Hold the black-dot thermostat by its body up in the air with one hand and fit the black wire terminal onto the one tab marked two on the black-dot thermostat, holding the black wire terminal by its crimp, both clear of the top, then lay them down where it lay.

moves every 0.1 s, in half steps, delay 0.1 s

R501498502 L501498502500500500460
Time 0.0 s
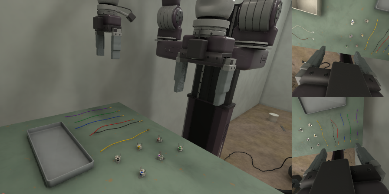C519 R467518401500600501432500573094e500412439 L533530341501600501433500574094e558412366

L492502502
L480508504500502500500
L461518508498506501500
L440528511499510503500
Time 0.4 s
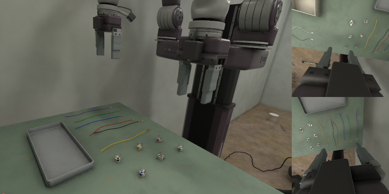C519 R467518401500600501432500573094e500412439 L530531342501600501433500575054e556413366

L426536513499512503500
L418544514499512503500
L417550516497514505500
L419556515497516505500
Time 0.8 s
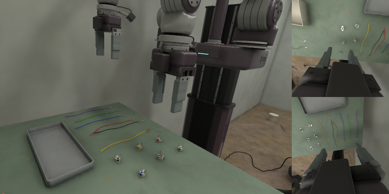C519 R467518401500600501432500573094e500412439 L514540344500600500440500580054e545421365

L425562514497516505500
L430568512497518505500
L439576511498518507500
L446582509498520507500
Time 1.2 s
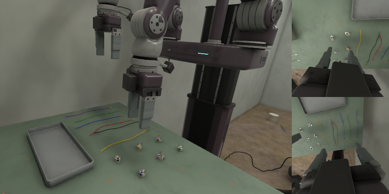C519 R467518401500600501432500573094e500412439 L499554346498600498450501587054e533435366

L458578507497518505500
L470568505497516505500
L483550505497512505500
L492532502
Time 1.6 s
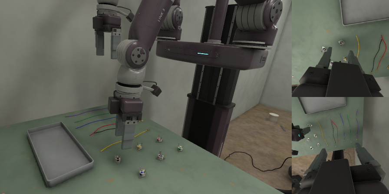C519 R467518401500600501432500573094e500412439 L491570348495600498461500592054e526451366

L498516501499504503500
L500506500501502502500
hold
hold
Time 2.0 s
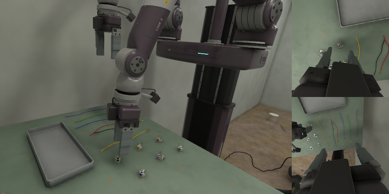C519 R467518401500600501432500573094e500412439 L490573348494600498463500593054e525455365

hold
hold
L503498501
L505496503
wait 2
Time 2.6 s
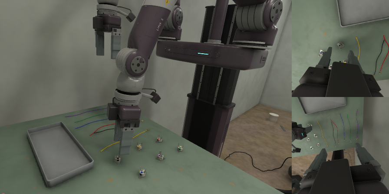C519 R467518401500600501432500573094e500412439 L490573348494600498463500593054e525455365

hold
L502498499500500500484
L502502499
L503508501500502500500
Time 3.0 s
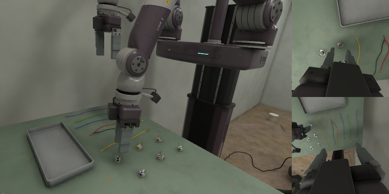C519 R467518401500600501432500573094e500412439 L490573348494600498463500593038e525455365

L503510501498504501500
L501508502
L501508502500502500500
L503508501500502500500
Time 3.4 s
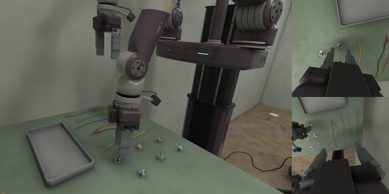C519 R467518401500600501432500573094e500412439 L490575348494600497465500594038e525456365

L502508499
L503510501500502500500
L503510501
L503508501501502502500
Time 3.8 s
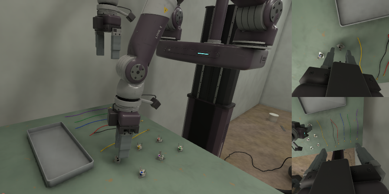C519 R467518401500600501432500573094e500412439 L490577348494600498466500594038e524459365

L500508500
L503508501
L503508501
L503510501
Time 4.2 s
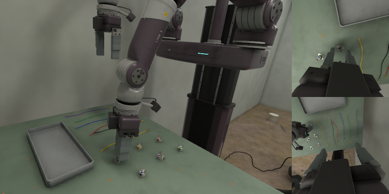C519 R467518401500600501432500573094e500412439 L490579348493600498467500594038e524461365

L500510500
L500508500
L503508501
L503508501
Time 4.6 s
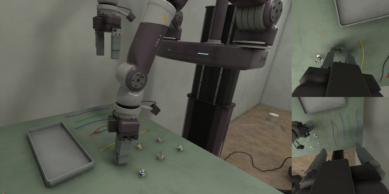C519 R467518401500600501432500573094e500412439 L490582348493600498467500594038e524463365

L503506501
L500504500
hold
L503502501
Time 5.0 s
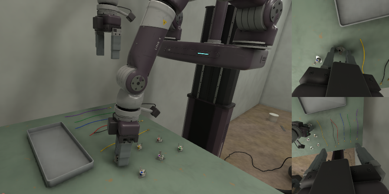C519 R467518401500600501432500573094e500412439 L490583348493600498467500594038e524464364

L503504501
L503504501
L503502501
L503498501
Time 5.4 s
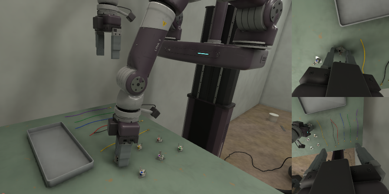C519 R467518401500600501432500573094e500412439 L490584348493600498467500594038e524465364

hold
hold
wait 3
L500498500
hold
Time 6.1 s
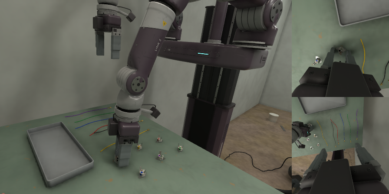C519 R467518401500600501432500573094e500412439 L490584348493600498467500594038e524465364

hold
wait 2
L501498502499502498500
hold
L500498500
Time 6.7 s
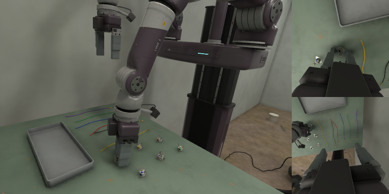C519 R467518401500600501432500573094e500412439 L490584348494600498467500595038e524465365

hold
L502498499499500503462
hold
L503498501500500500500
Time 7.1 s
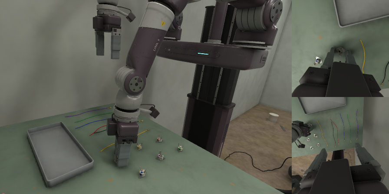C519 R467518401500600501432500573094e500412439 L490584348493600497468500595030e524465365

hold
hold
hold
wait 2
R509504503500500500460 L501492502
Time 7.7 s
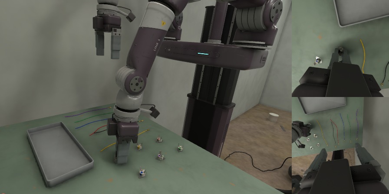C519 R467518401500600501432500573094e500412439 L490584348494600497468500595015e524465365

R519512507500502500460 L501482502499502503500
R535526510500504500460 L503468501497506505500
R550540513498504501478 L503452501497510505500
R562554516498506501500 L508436504496514508500
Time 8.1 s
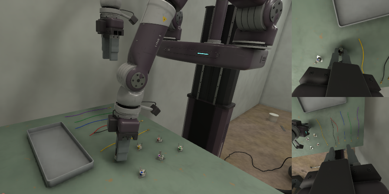C519 R471521402500600501433500574033e501413438 L490581348492600497470501595015e524462365

R568564516498508501500 L519422513495520512500
R566570517500508500500 L532420521495526516500
R560570517498506501500 L540424525495528518500
R551568515498506501500 L539438523497530518500
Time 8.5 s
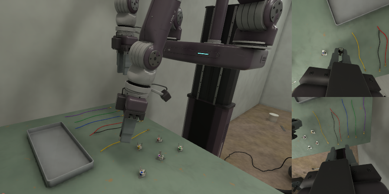C519 R484534405500600500437500578032e504417435 L493566350482598495483502599015e530446367

R542562512498506501500 L533454523497532518500
R532558509498506501500 L526468521500532519500
R525556507498506501500 L521476519500530521500
R523554505498506501500e498524482 L516480516500530521500e567514519
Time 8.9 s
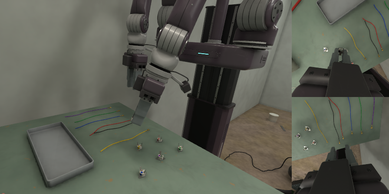C519 R493548408499600500440500580032e504425428 L500555355468595499505503600015e550442375

R521550506 L514480517502530520500
R519550507500504500500 L514482519504530520500e528498495
R516548505500504500500 L514482517504530520500e513488481
R514548504498504501500e500524485 L511486513504530520500e510496478
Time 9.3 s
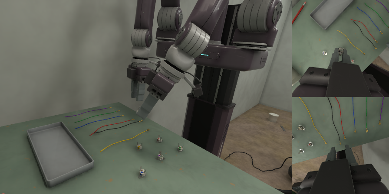C519 R497559409499600500443500582032e504434423 L503551358455589509525504597015e561443377

R512546505498504501500 L511490515507532521500
R513544506499504503500e500524494 L511488515507532521500e509508474
R510544505499504503500 L511488515508530518500
R508542504e511532515 L511492513509526516500e495508464
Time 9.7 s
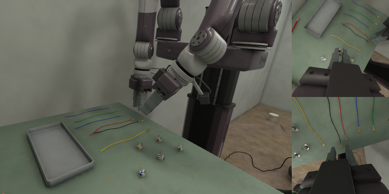C519 R499569409499600499446500584032e504443420 L505549361445580523546505589015e563444373

R505532503501502502500e505522503 L509496514509524514500e491508465
R505522503500502500500 L505496509507518510500e491508471
R503514501e499510496 L504498505504512507500e496508482
R500506500 L504498505
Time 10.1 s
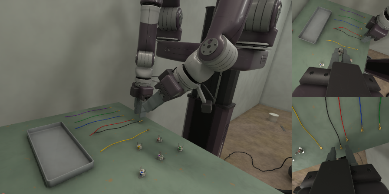C519 R500577410499600500448499585032e506450420 L506548363443573538559505580015e562445366

L504498505501502502500
R501500504
hold
hold
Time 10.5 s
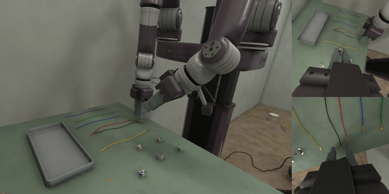C519 R500578410499600499448500585032e506451420 L507548364442571540562506579015e562446365

hold
hold
R501498504 L499498503
hold
R501498504
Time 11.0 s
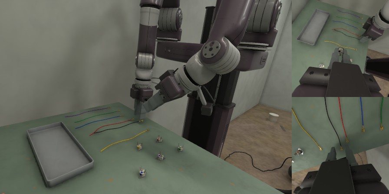C519 R500578410499600499448500585032e506451420 L506548364442571540562506579015e562446365

hold
hold
R501500502498500501485
R501502502
R498506501500498500500
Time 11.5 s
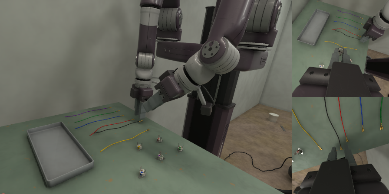C519 R501578410499600499448500585017e506452421 L506548364442571540562506579015e562446365

R496508501500496500500
R496508501500494500500
R498508501
R498508501
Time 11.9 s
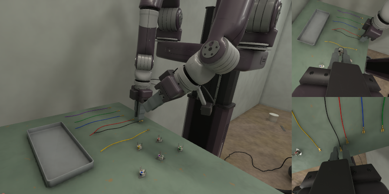C519 R500579410499600499445500584017e505453421 L506548364442571540562506579015e562446365

R501508502
R501508502498498501500
R501510502
R500510500
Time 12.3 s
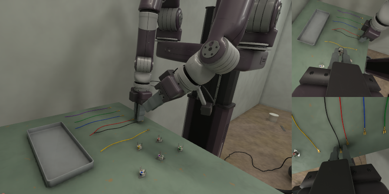C519 R500582410499600499445500583017e505455421 L506548364442571540562506579015e562446365

R501506502
R501504502
R501502502
R501504502
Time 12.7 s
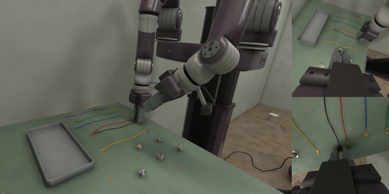C519 R499583410499600498444501583017e505457421 L506548364442571540562506579015e562446365

hold
R501504502
R501498502
hold
hold
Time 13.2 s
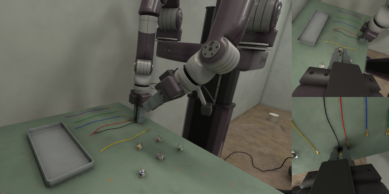C519 R499584410499600499444500583017e505458421 L506548364442571540562506579015e562446365

hold
hold
hold
hold
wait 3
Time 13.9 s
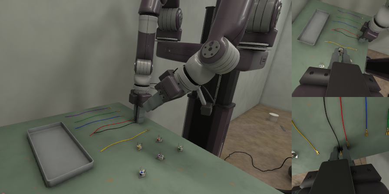C519 R499584410499600498444501583017e505458421 L506548364442571540562506579015e562446365

R500498500503502501500
hold
hold
hold
R501500502500500500483
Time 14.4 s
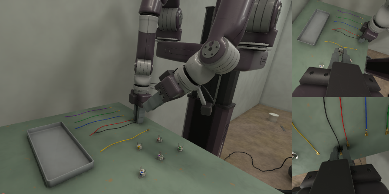C519 R499584410498600500445499583017e506458421 L506548364442571540562506579015e562446365

hold
hold
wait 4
R501498502
R501490502
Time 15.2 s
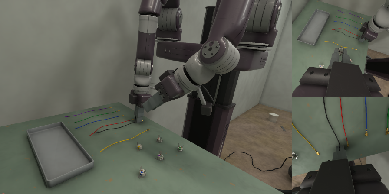C519 R499584410498600500445499583002e505458421 L506548364442571540562506579015e562446365

R501474502
R497452499498496501500
R493432492498492501500
R486416481499486503500
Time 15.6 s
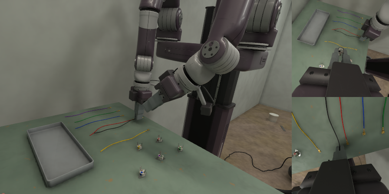C519 R499579409498600499444500583002e506453421 L506548364442571540562506579015e562446365

R476408470497476505500
R468408460496468508500
R465412457494466508500
R467418456494464508500
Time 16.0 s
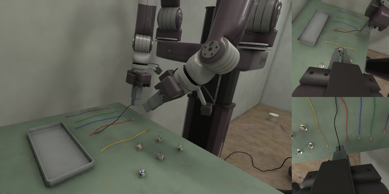C519 R494560403495600495432500573002e505435421 L506548364442571540562506579015e562446365

R467426456494464508500
R471438455492464509500
R475452455490462507500
R481466460490464507500
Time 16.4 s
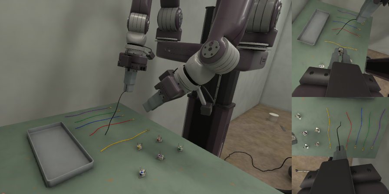C519 R488545394491599489415499553002e503422421 L506548364442571540562506579015e562446365

R487478464490470507500
R491484465489474506500 L501498502501500502500
R497486463487472504500
R501486456484468503500
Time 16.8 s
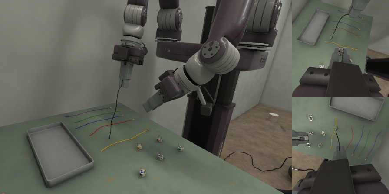C519 R484540385490597480406497533002e502418419 L506548364442571540561506579015e562446365

R503488451484466503500 L501498502503500501500
R507488449482466504500
R509486449480468502500
R511486448480468502500 L501498504501500502500
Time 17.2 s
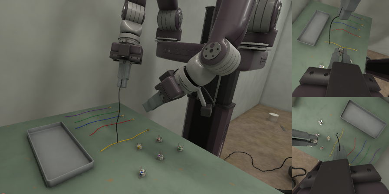C519 R485538375494594467401497510002e500418417 L506548363441570541561505579015e562446365

R513488450481466500500 L501500504
R515488449481466500500 L501500502501500502500
R516488451480466498500 L500498500501500502500
R516488451480466496500
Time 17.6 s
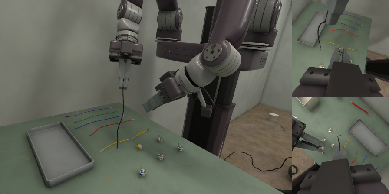C519 R488535364503589454401496486002e499420416 L506548364441569541561505579015e562447365

R517490455480466496500 L501498502503500501500
R518490458479468494500
R518490463481468493500 L501498502501500502500
R517490467483466493500 L501500502501500502500
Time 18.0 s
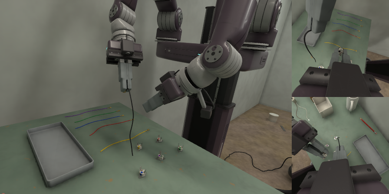C519 R491533354518581445407495463002e496424414 L506548364440568542561505579015e562447364

R515492476485464492500 L501500504501500502500
R515496489487466492500 L503498501501500502500
R519498500487466492500
R525498511489464491500 L501498502
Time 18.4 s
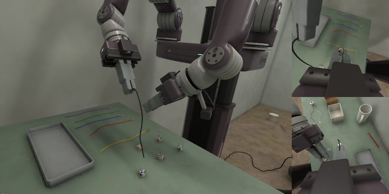C519 R495532348538573444421495439002e491431411 L506548363439567543561505579015e563448364

R529502520491468492500
R531504526493472492500
R527504525496480495500 L501498504
R521502519497488497500
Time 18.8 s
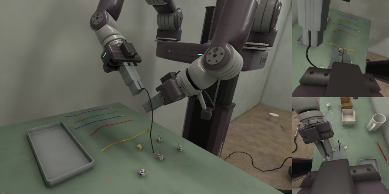C519 R501533352554567450436495424002e488434411 L506548363439567543561505579015e563448364

R512500511499494498500
R506500506
hold
hold
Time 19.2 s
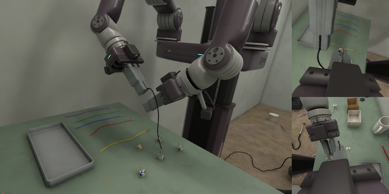C519 R503533354557566452439495421002e488435411 L506548364439567543561505579015e563448364

hold
hold
hold
R501498502
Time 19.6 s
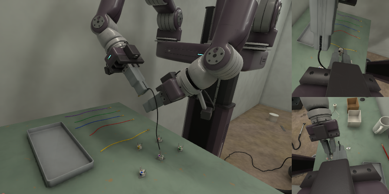C519 R503533354557566452439495421002e488435411 L506548364439567543561505579015e563448364

R501498504
R507500508
R512500517
R518500524
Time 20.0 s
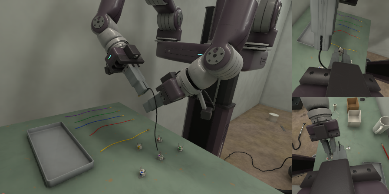C519 R503534354557566451439495421002e488434411 L506548364439567543561505579015e563448364

R519502527
R521504527
R518502524
R514500519
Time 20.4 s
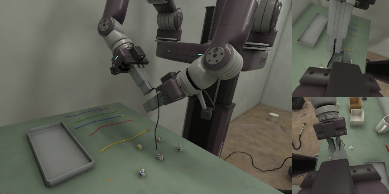C519 R507534359557566451438495421002e489433411 L506548364439567543561505579015e563448364

R511500515500498500500
hold
hold
hold
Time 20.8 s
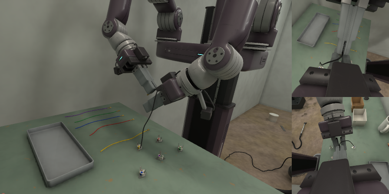C519 R509534362557566452439495421002e490432412 L506548364439567543561505579015e563448364

hold
hold
hold
hold
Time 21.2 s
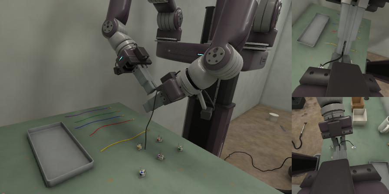C519 R509534362557566452439495421002e490432412 L506548364439567543561505579015e563448364

hold
hold
hold
hold
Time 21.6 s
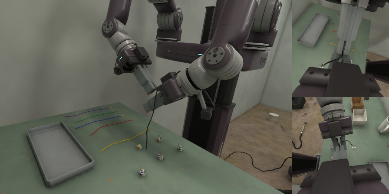C519 R509534362557566452439495421002e490432412 L506548364439567543561505579015e563448364

hold
hold
hold
hold
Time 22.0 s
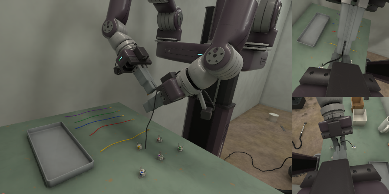C519 R509534362557566452439495421002e490432412 L506548364439567543561505579015e563448364

hold
hold
hold
hold
R504504501
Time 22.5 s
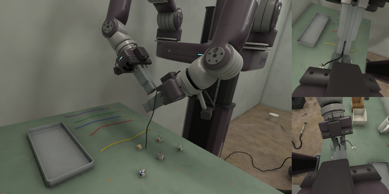C519 R509534362557566452439495421002e490432412 L506548364439567543561505579015e563448364

R506508500
R504510501
R503508501
R503506501
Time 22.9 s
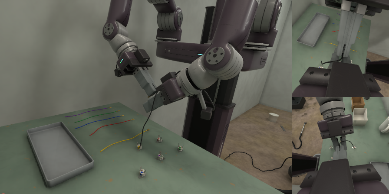C519 R510536361557566452439495421002e490433411 L506548364439567543561505579015e563448364

hold
R503502501
hold
R503500501
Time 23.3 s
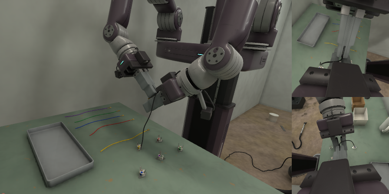C519 R510537361557566452439495421002e490434410 L506548364439567543561505579015e563448364

R502500499
hold
R501498502
hold
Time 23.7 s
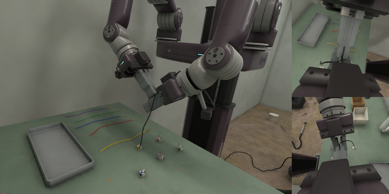C519 R510538361557566452439495421002e490434410 L506548364439567543561505579015e563448364

hold
hold
hold
hold
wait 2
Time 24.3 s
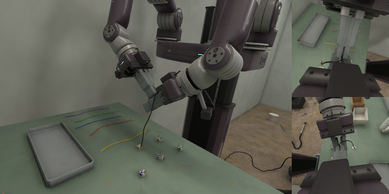C519 R510537361557566452439495421002e490434410 L506548364439567543561505579015e563448364

hold
R503496501
R504492501
R506492498
R506496498
hold
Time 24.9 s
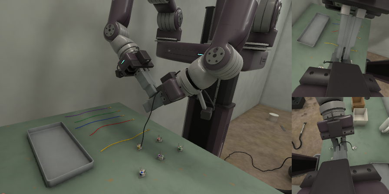C519 R511537361557566452439495421002e490434410 L506548364439567543561505579015e563448364

R503502501
R499502504
R497504505
R496504506
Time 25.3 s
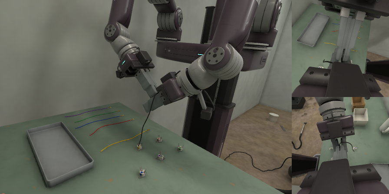C519 R511537361557566452439495421002e491434410 L506548364439567543561505579015e563448364

R496506508
R495510510
R495512510
R495510510
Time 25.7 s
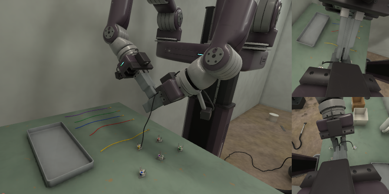C519 R510538361558566451439495421002e489435410 L506548364439567543561505579015e562448364

hold
hold
hold
hold
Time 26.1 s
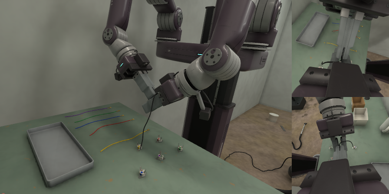C519 R510539362558565451439495421002e489436410 L506549364440568542561505579015e562448364

R501498502
R503492497 L503490497501500502531
R506492498
hold
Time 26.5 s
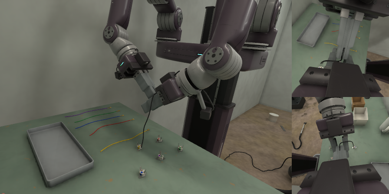C519 R510538361557566452439495421002e490435410 L506548364439567543561505579041e562448364

R501496502
R498498501502502499500 L501500502502498499500
R497498499507510496500 L501500504509490495500
R496498495515520489500 L501498504515480489500
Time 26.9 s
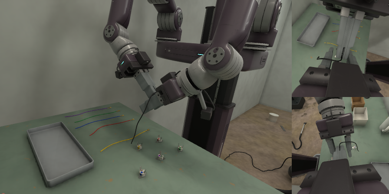C519 R510538361557567452438496422002e490434410 L506548364439567543560504580046e562448364

R493500492526530481500 L502498506526470483500
R488502489532536475500 L504498507535462478500
R486502488537544471500 L502500508540454473500
R484504488539548471500 L502498508543450470500
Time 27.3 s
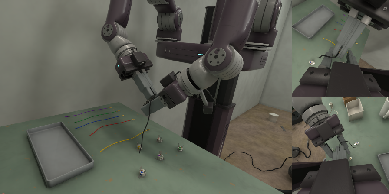C519 R508538358556568452423521439002e490435409 L507548364438567542539479590046e562447363

R483508493541550470500 L501498508545450471500
R481508493541552470500 L501496508547450470500
R480510496543554470500 L501496508547450468500
R481512500543552470500 L501496508547450468500
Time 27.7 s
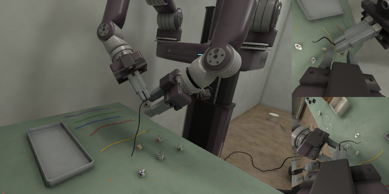C519 R504540356553570453416551481002e489436409 L507548365438567541497446584046e560445362

R482512504539552471500 L501496508545452471500
R485512505538550473500 L498496507543456471488
R487510506534544476500 L498496507540460475500
R492508507527536481500 L499496504533466479500
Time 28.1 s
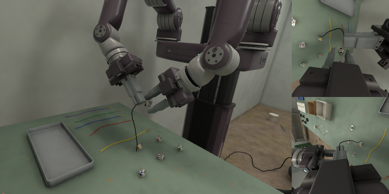C519 R501543356551573455430566527002e488438409 L506547367440568542458428555034e558443360

R496506506517522488500 L501496504519480488500
L501496504507494496466
R501498502
L501498502
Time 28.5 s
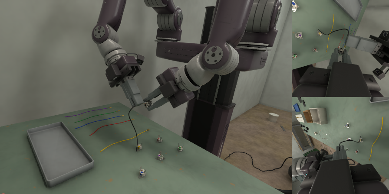C519 R500544357551574456440567543002e487439409 L506547367440567543446426540017e557442359

hold
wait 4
R505500509
R509500514
R512502519499500498500
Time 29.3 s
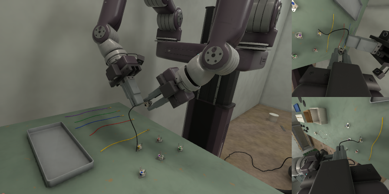C519 R500544357550574455439567543002e487439409 L507547367440567543446426540017e557442359

R516502522
R518504524
R519504526 L493496492498496501500
R519504527
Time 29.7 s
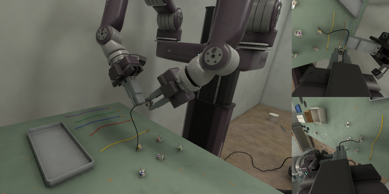C519 R501544359549574453440567543002e487438409 L508547369441567545446426540017e557442359

R519506527
R522506529505496496500
R522506529
R524506528
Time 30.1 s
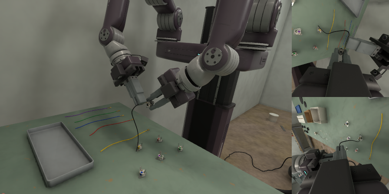C519 R502544361548574452440567543002e487437410 L508547370442567546446426540016e556443359

R524508530
hold
hold
hold
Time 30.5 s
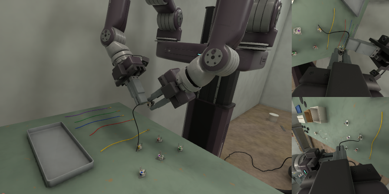C519 R502545362548573452440567543002e488437410 L508548370442567546446426540017e556443359

hold
R512504513
R506500504
R499498498
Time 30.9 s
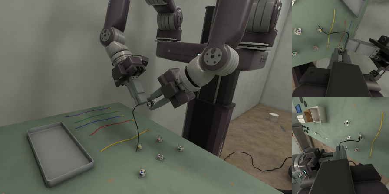C519 R502544361549573453440567543002e488437410 L508547369442567546446426540016e556443359

R496498495
R496496493
R495496491
R496496493
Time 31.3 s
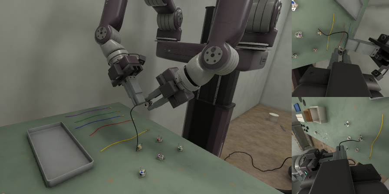C519 R501544359551574455440567543002e487438409 L506547367440567543446426540016e557442359

R496496495
R497496497
hold
hold
R501498502
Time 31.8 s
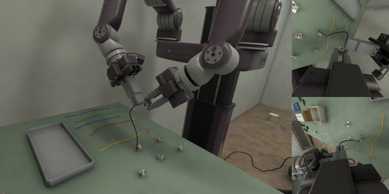C519 R500544358551574456440567543002e487439409 L506547366440567543446426540017e557442359

R502500506 L504500505500502500529
R502500506 L502500506
hold
hold
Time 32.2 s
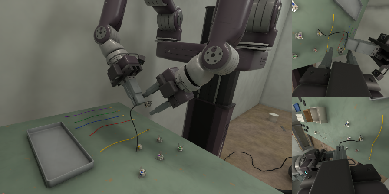C519 R501544359551574455440567543002e487439409 L506547367440567543446426540046e557442359

R503498501498498501500 L503498501498500501500
R504496501493490504500 L503498501491508505500
R506494500485480511500 L503500501481518512500
R508490499474468517500 L502500499471528520500
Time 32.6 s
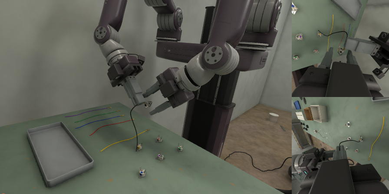C519 R501544358551573455436567538002e487439409 L506547367440568543450427546046e557442359

R513488500467460521500 L504500499464536526500
R513486500464456524500 L503500497459542530500
R515486501460452527500 L503500497455546531500
R516488505457448530500 L503500497452548532500
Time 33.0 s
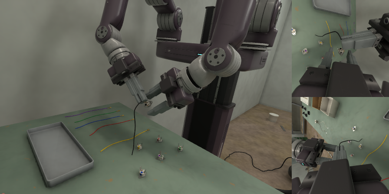C519 R503541358553571453420560501002e488438409 L507547366438566541480436574046e559444361

R517488507455448531500 L501500496452548532500
R518490509455448531500 L501500496452550532500
R516490512455450531500 L501498496453550530500
R515492514457452530500 L501498496455550529500
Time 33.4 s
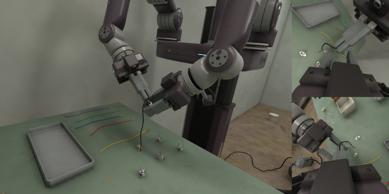C519 R507540359556567451418534454002e488437410 L507548365437566541523465591046e562446363

R513494515459454528500 L501498497459548528488
R511498515464460524500 L499498498462542525500e499506496
R508498512469466522500 L499498498469534520500
R505498509481480514500 L500498500481522512500e494500494
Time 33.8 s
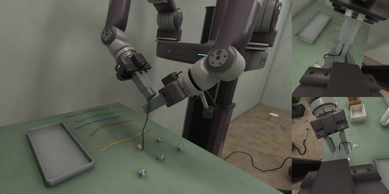C519 R509539362558564450434502425002e488437410 L507548364438565543556499583034e563448363

L500498500493508504466
R501498502498498501500
hold
hold
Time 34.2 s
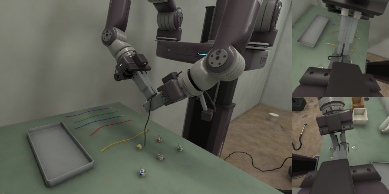C519 R509539362559564450439494421002e488436410 L507548364438565543561506579015e562448362

hold
hold
hold
hold
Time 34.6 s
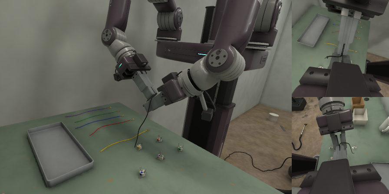C519 R509539362559564450439494421002e488437410 L507548364438565543561506579015e562448362

hold
hold
hold
hold
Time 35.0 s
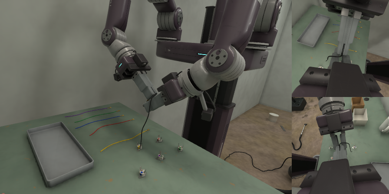C519 R509539362559564450439494421002e488437410 L507548364438565543561505579015e562448362

hold
hold
hold
hold
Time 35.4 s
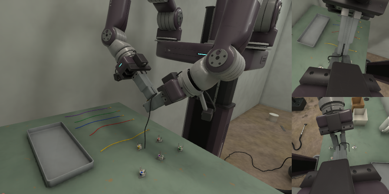C519 R509539362559564450439494421002e488437410 L507548364438565543561505579015e562448362

hold
hold
hold
hold
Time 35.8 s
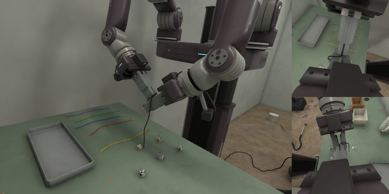C519 R509539362559564450439494421002e488437410 L507548364438565543561505579015e562448362

hold
hold
hold
hold
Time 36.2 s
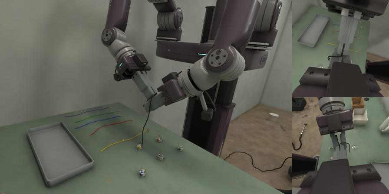C519 R509539362559564450439494421002e488437410 L507548364438565543561505579015e562448362

hold
hold
hold
hold
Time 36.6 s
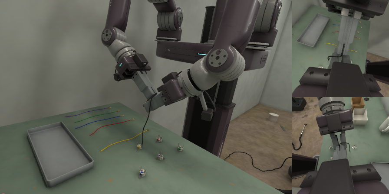C519 R509539362559564450439494421002e488437410 L507548364438565543561505579015e562448362

hold
hold
hold
hold
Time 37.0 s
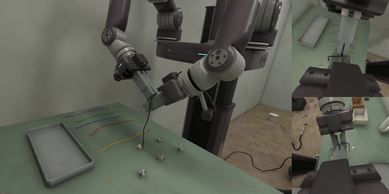C519 R509539362559564450439494421002e488437410 L507548364438565543561505579015e562448362

hold
hold
R503498501500500500522
hold
hold
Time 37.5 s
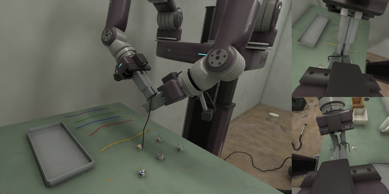C519 R509539362559564450439495421020e488436410 L507548363438565543561505579015e562448362

hold
hold
R492490509501500502500
R483476518501500504500
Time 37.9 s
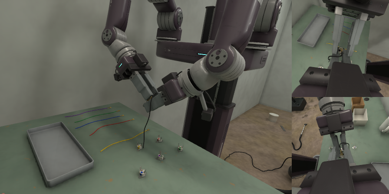C519 R509539362559564450439495421024e488436410 L507548363438565543561505579015e562448362

R472474530507500510500 L494500494497494497500
R463486541514498517500 L483504478493482490500
R463496541517498522500 L473506467491474484500
R469500533517498522500 L469510462490470482500
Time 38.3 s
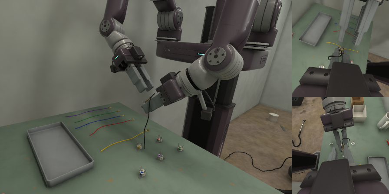C519 R504535367554570454440494421024e487430415 L505548361438568539557505582015e561447363

R475502527517498522500 L470510459489468480500
R478502524517498520500 L472510459489468478500
R482502523515498520500 L475510462491468478500
R482502523515498520500 L476510464493468479500
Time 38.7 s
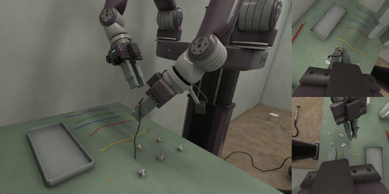C519 R498535373543582463441495419024e489424418 L498551353442579521538504592015e557445365

R484502522514500519500 L477510467495468478500
R483502520514500519500 L480512469495468478500
R483500518514500519500 L483514472497466478500
R485500518514498517500 L486514475500466479500
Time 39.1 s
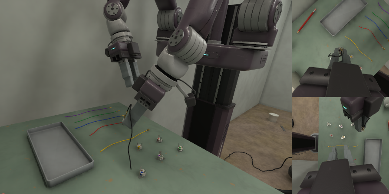C519 R494536377532591472442495418024e493421419 L493554345452588506517503598015e549444365

R489500518513498515500 L491518484500468479500
R490500516512500513500 L498522492502470479500
R493500511509500510500 L502530499503470478500
R498500507 L504538505504470480500
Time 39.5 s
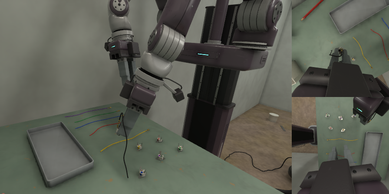C519 R491536381522596481443497418024e495419419 L491558341467594496494502600015e538442362

R499500504501500502500 L501548508505472484500
L498560513506472486500
L497570518504474486500
L493566523501484491500
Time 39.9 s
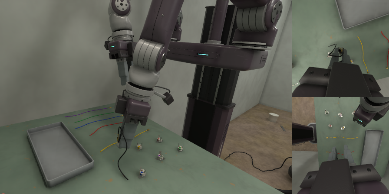C519 R490536381520596483443497418024e496419419 L492569343482598496474500597015e526448360

L491554524
L492536521
L494520514
L498512507
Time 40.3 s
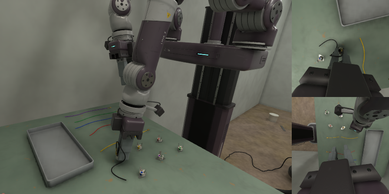C519 R490536381520596483443497418024e496419419 L491581347487599495468500595014e522459362

L501510502
L500506500
L500504500
hold
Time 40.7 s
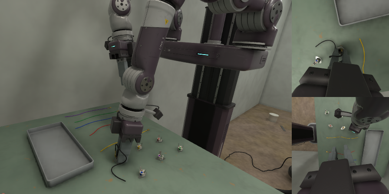C519 R490536381520596483443497418024e496419419 L490583348486599495468500595015e521461363

hold
hold
hold
L501498502
hold
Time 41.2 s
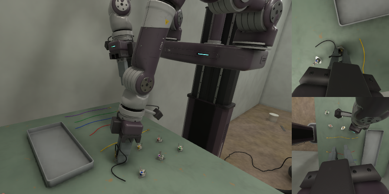C519 R490536381520596483443497418024e496419419 L490583348486599495468500595015e521462363

hold
R503498501
hold
L502498499500500500517
hold
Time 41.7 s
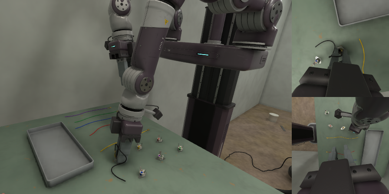C519 R490536381520596483443497418024e496419419 L490583348486599495468500595015e521461363

hold
hold
hold
L503494501
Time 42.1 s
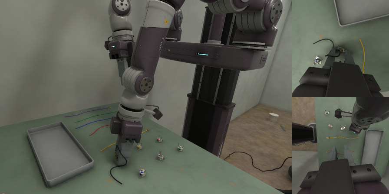C519 R490536381520596483443497418024e496419419 L490583348486599495468500595032e521461363

L503484501
L503472501
L505460503
L512450505
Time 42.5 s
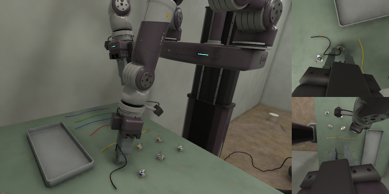C519 R490536381520596483443497418024e496419419 L490580348486599495468500595032e521459363

L517440507
L524432509
L526432510
L528436510
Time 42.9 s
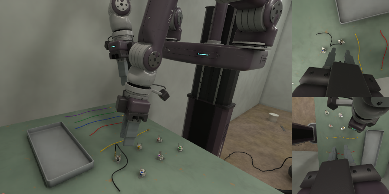C519 R490536381520596483443497418024e496419419 L494567349486599495468500595032e524447364

L526446509
L520460508
L513478506
hold
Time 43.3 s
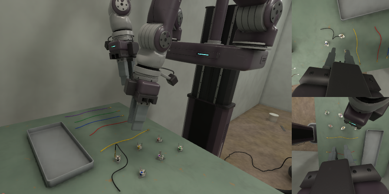C519 R490536381520596483443497418024e496419419 L498557351486599495467500595032e529435366

L503498501
hold
hold
hold
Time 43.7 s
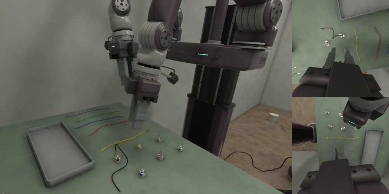C519 R490536381520596483443497418024e496419419 L498556351486599495468500595032e529434366

hold
hold
hold
hold
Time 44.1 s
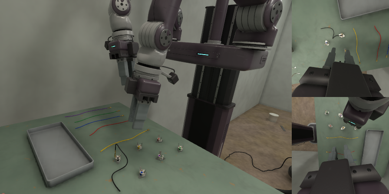C519 R490536381520596483443497418024e496419419 L498556351486599495468500595032e529434366

hold
L503498501
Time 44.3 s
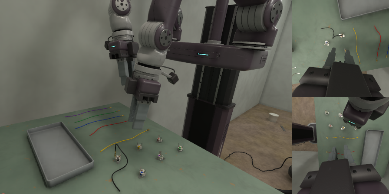C519 R490536381520596483443497418024e496419419 L498556351486599495468500595032e529435366

done
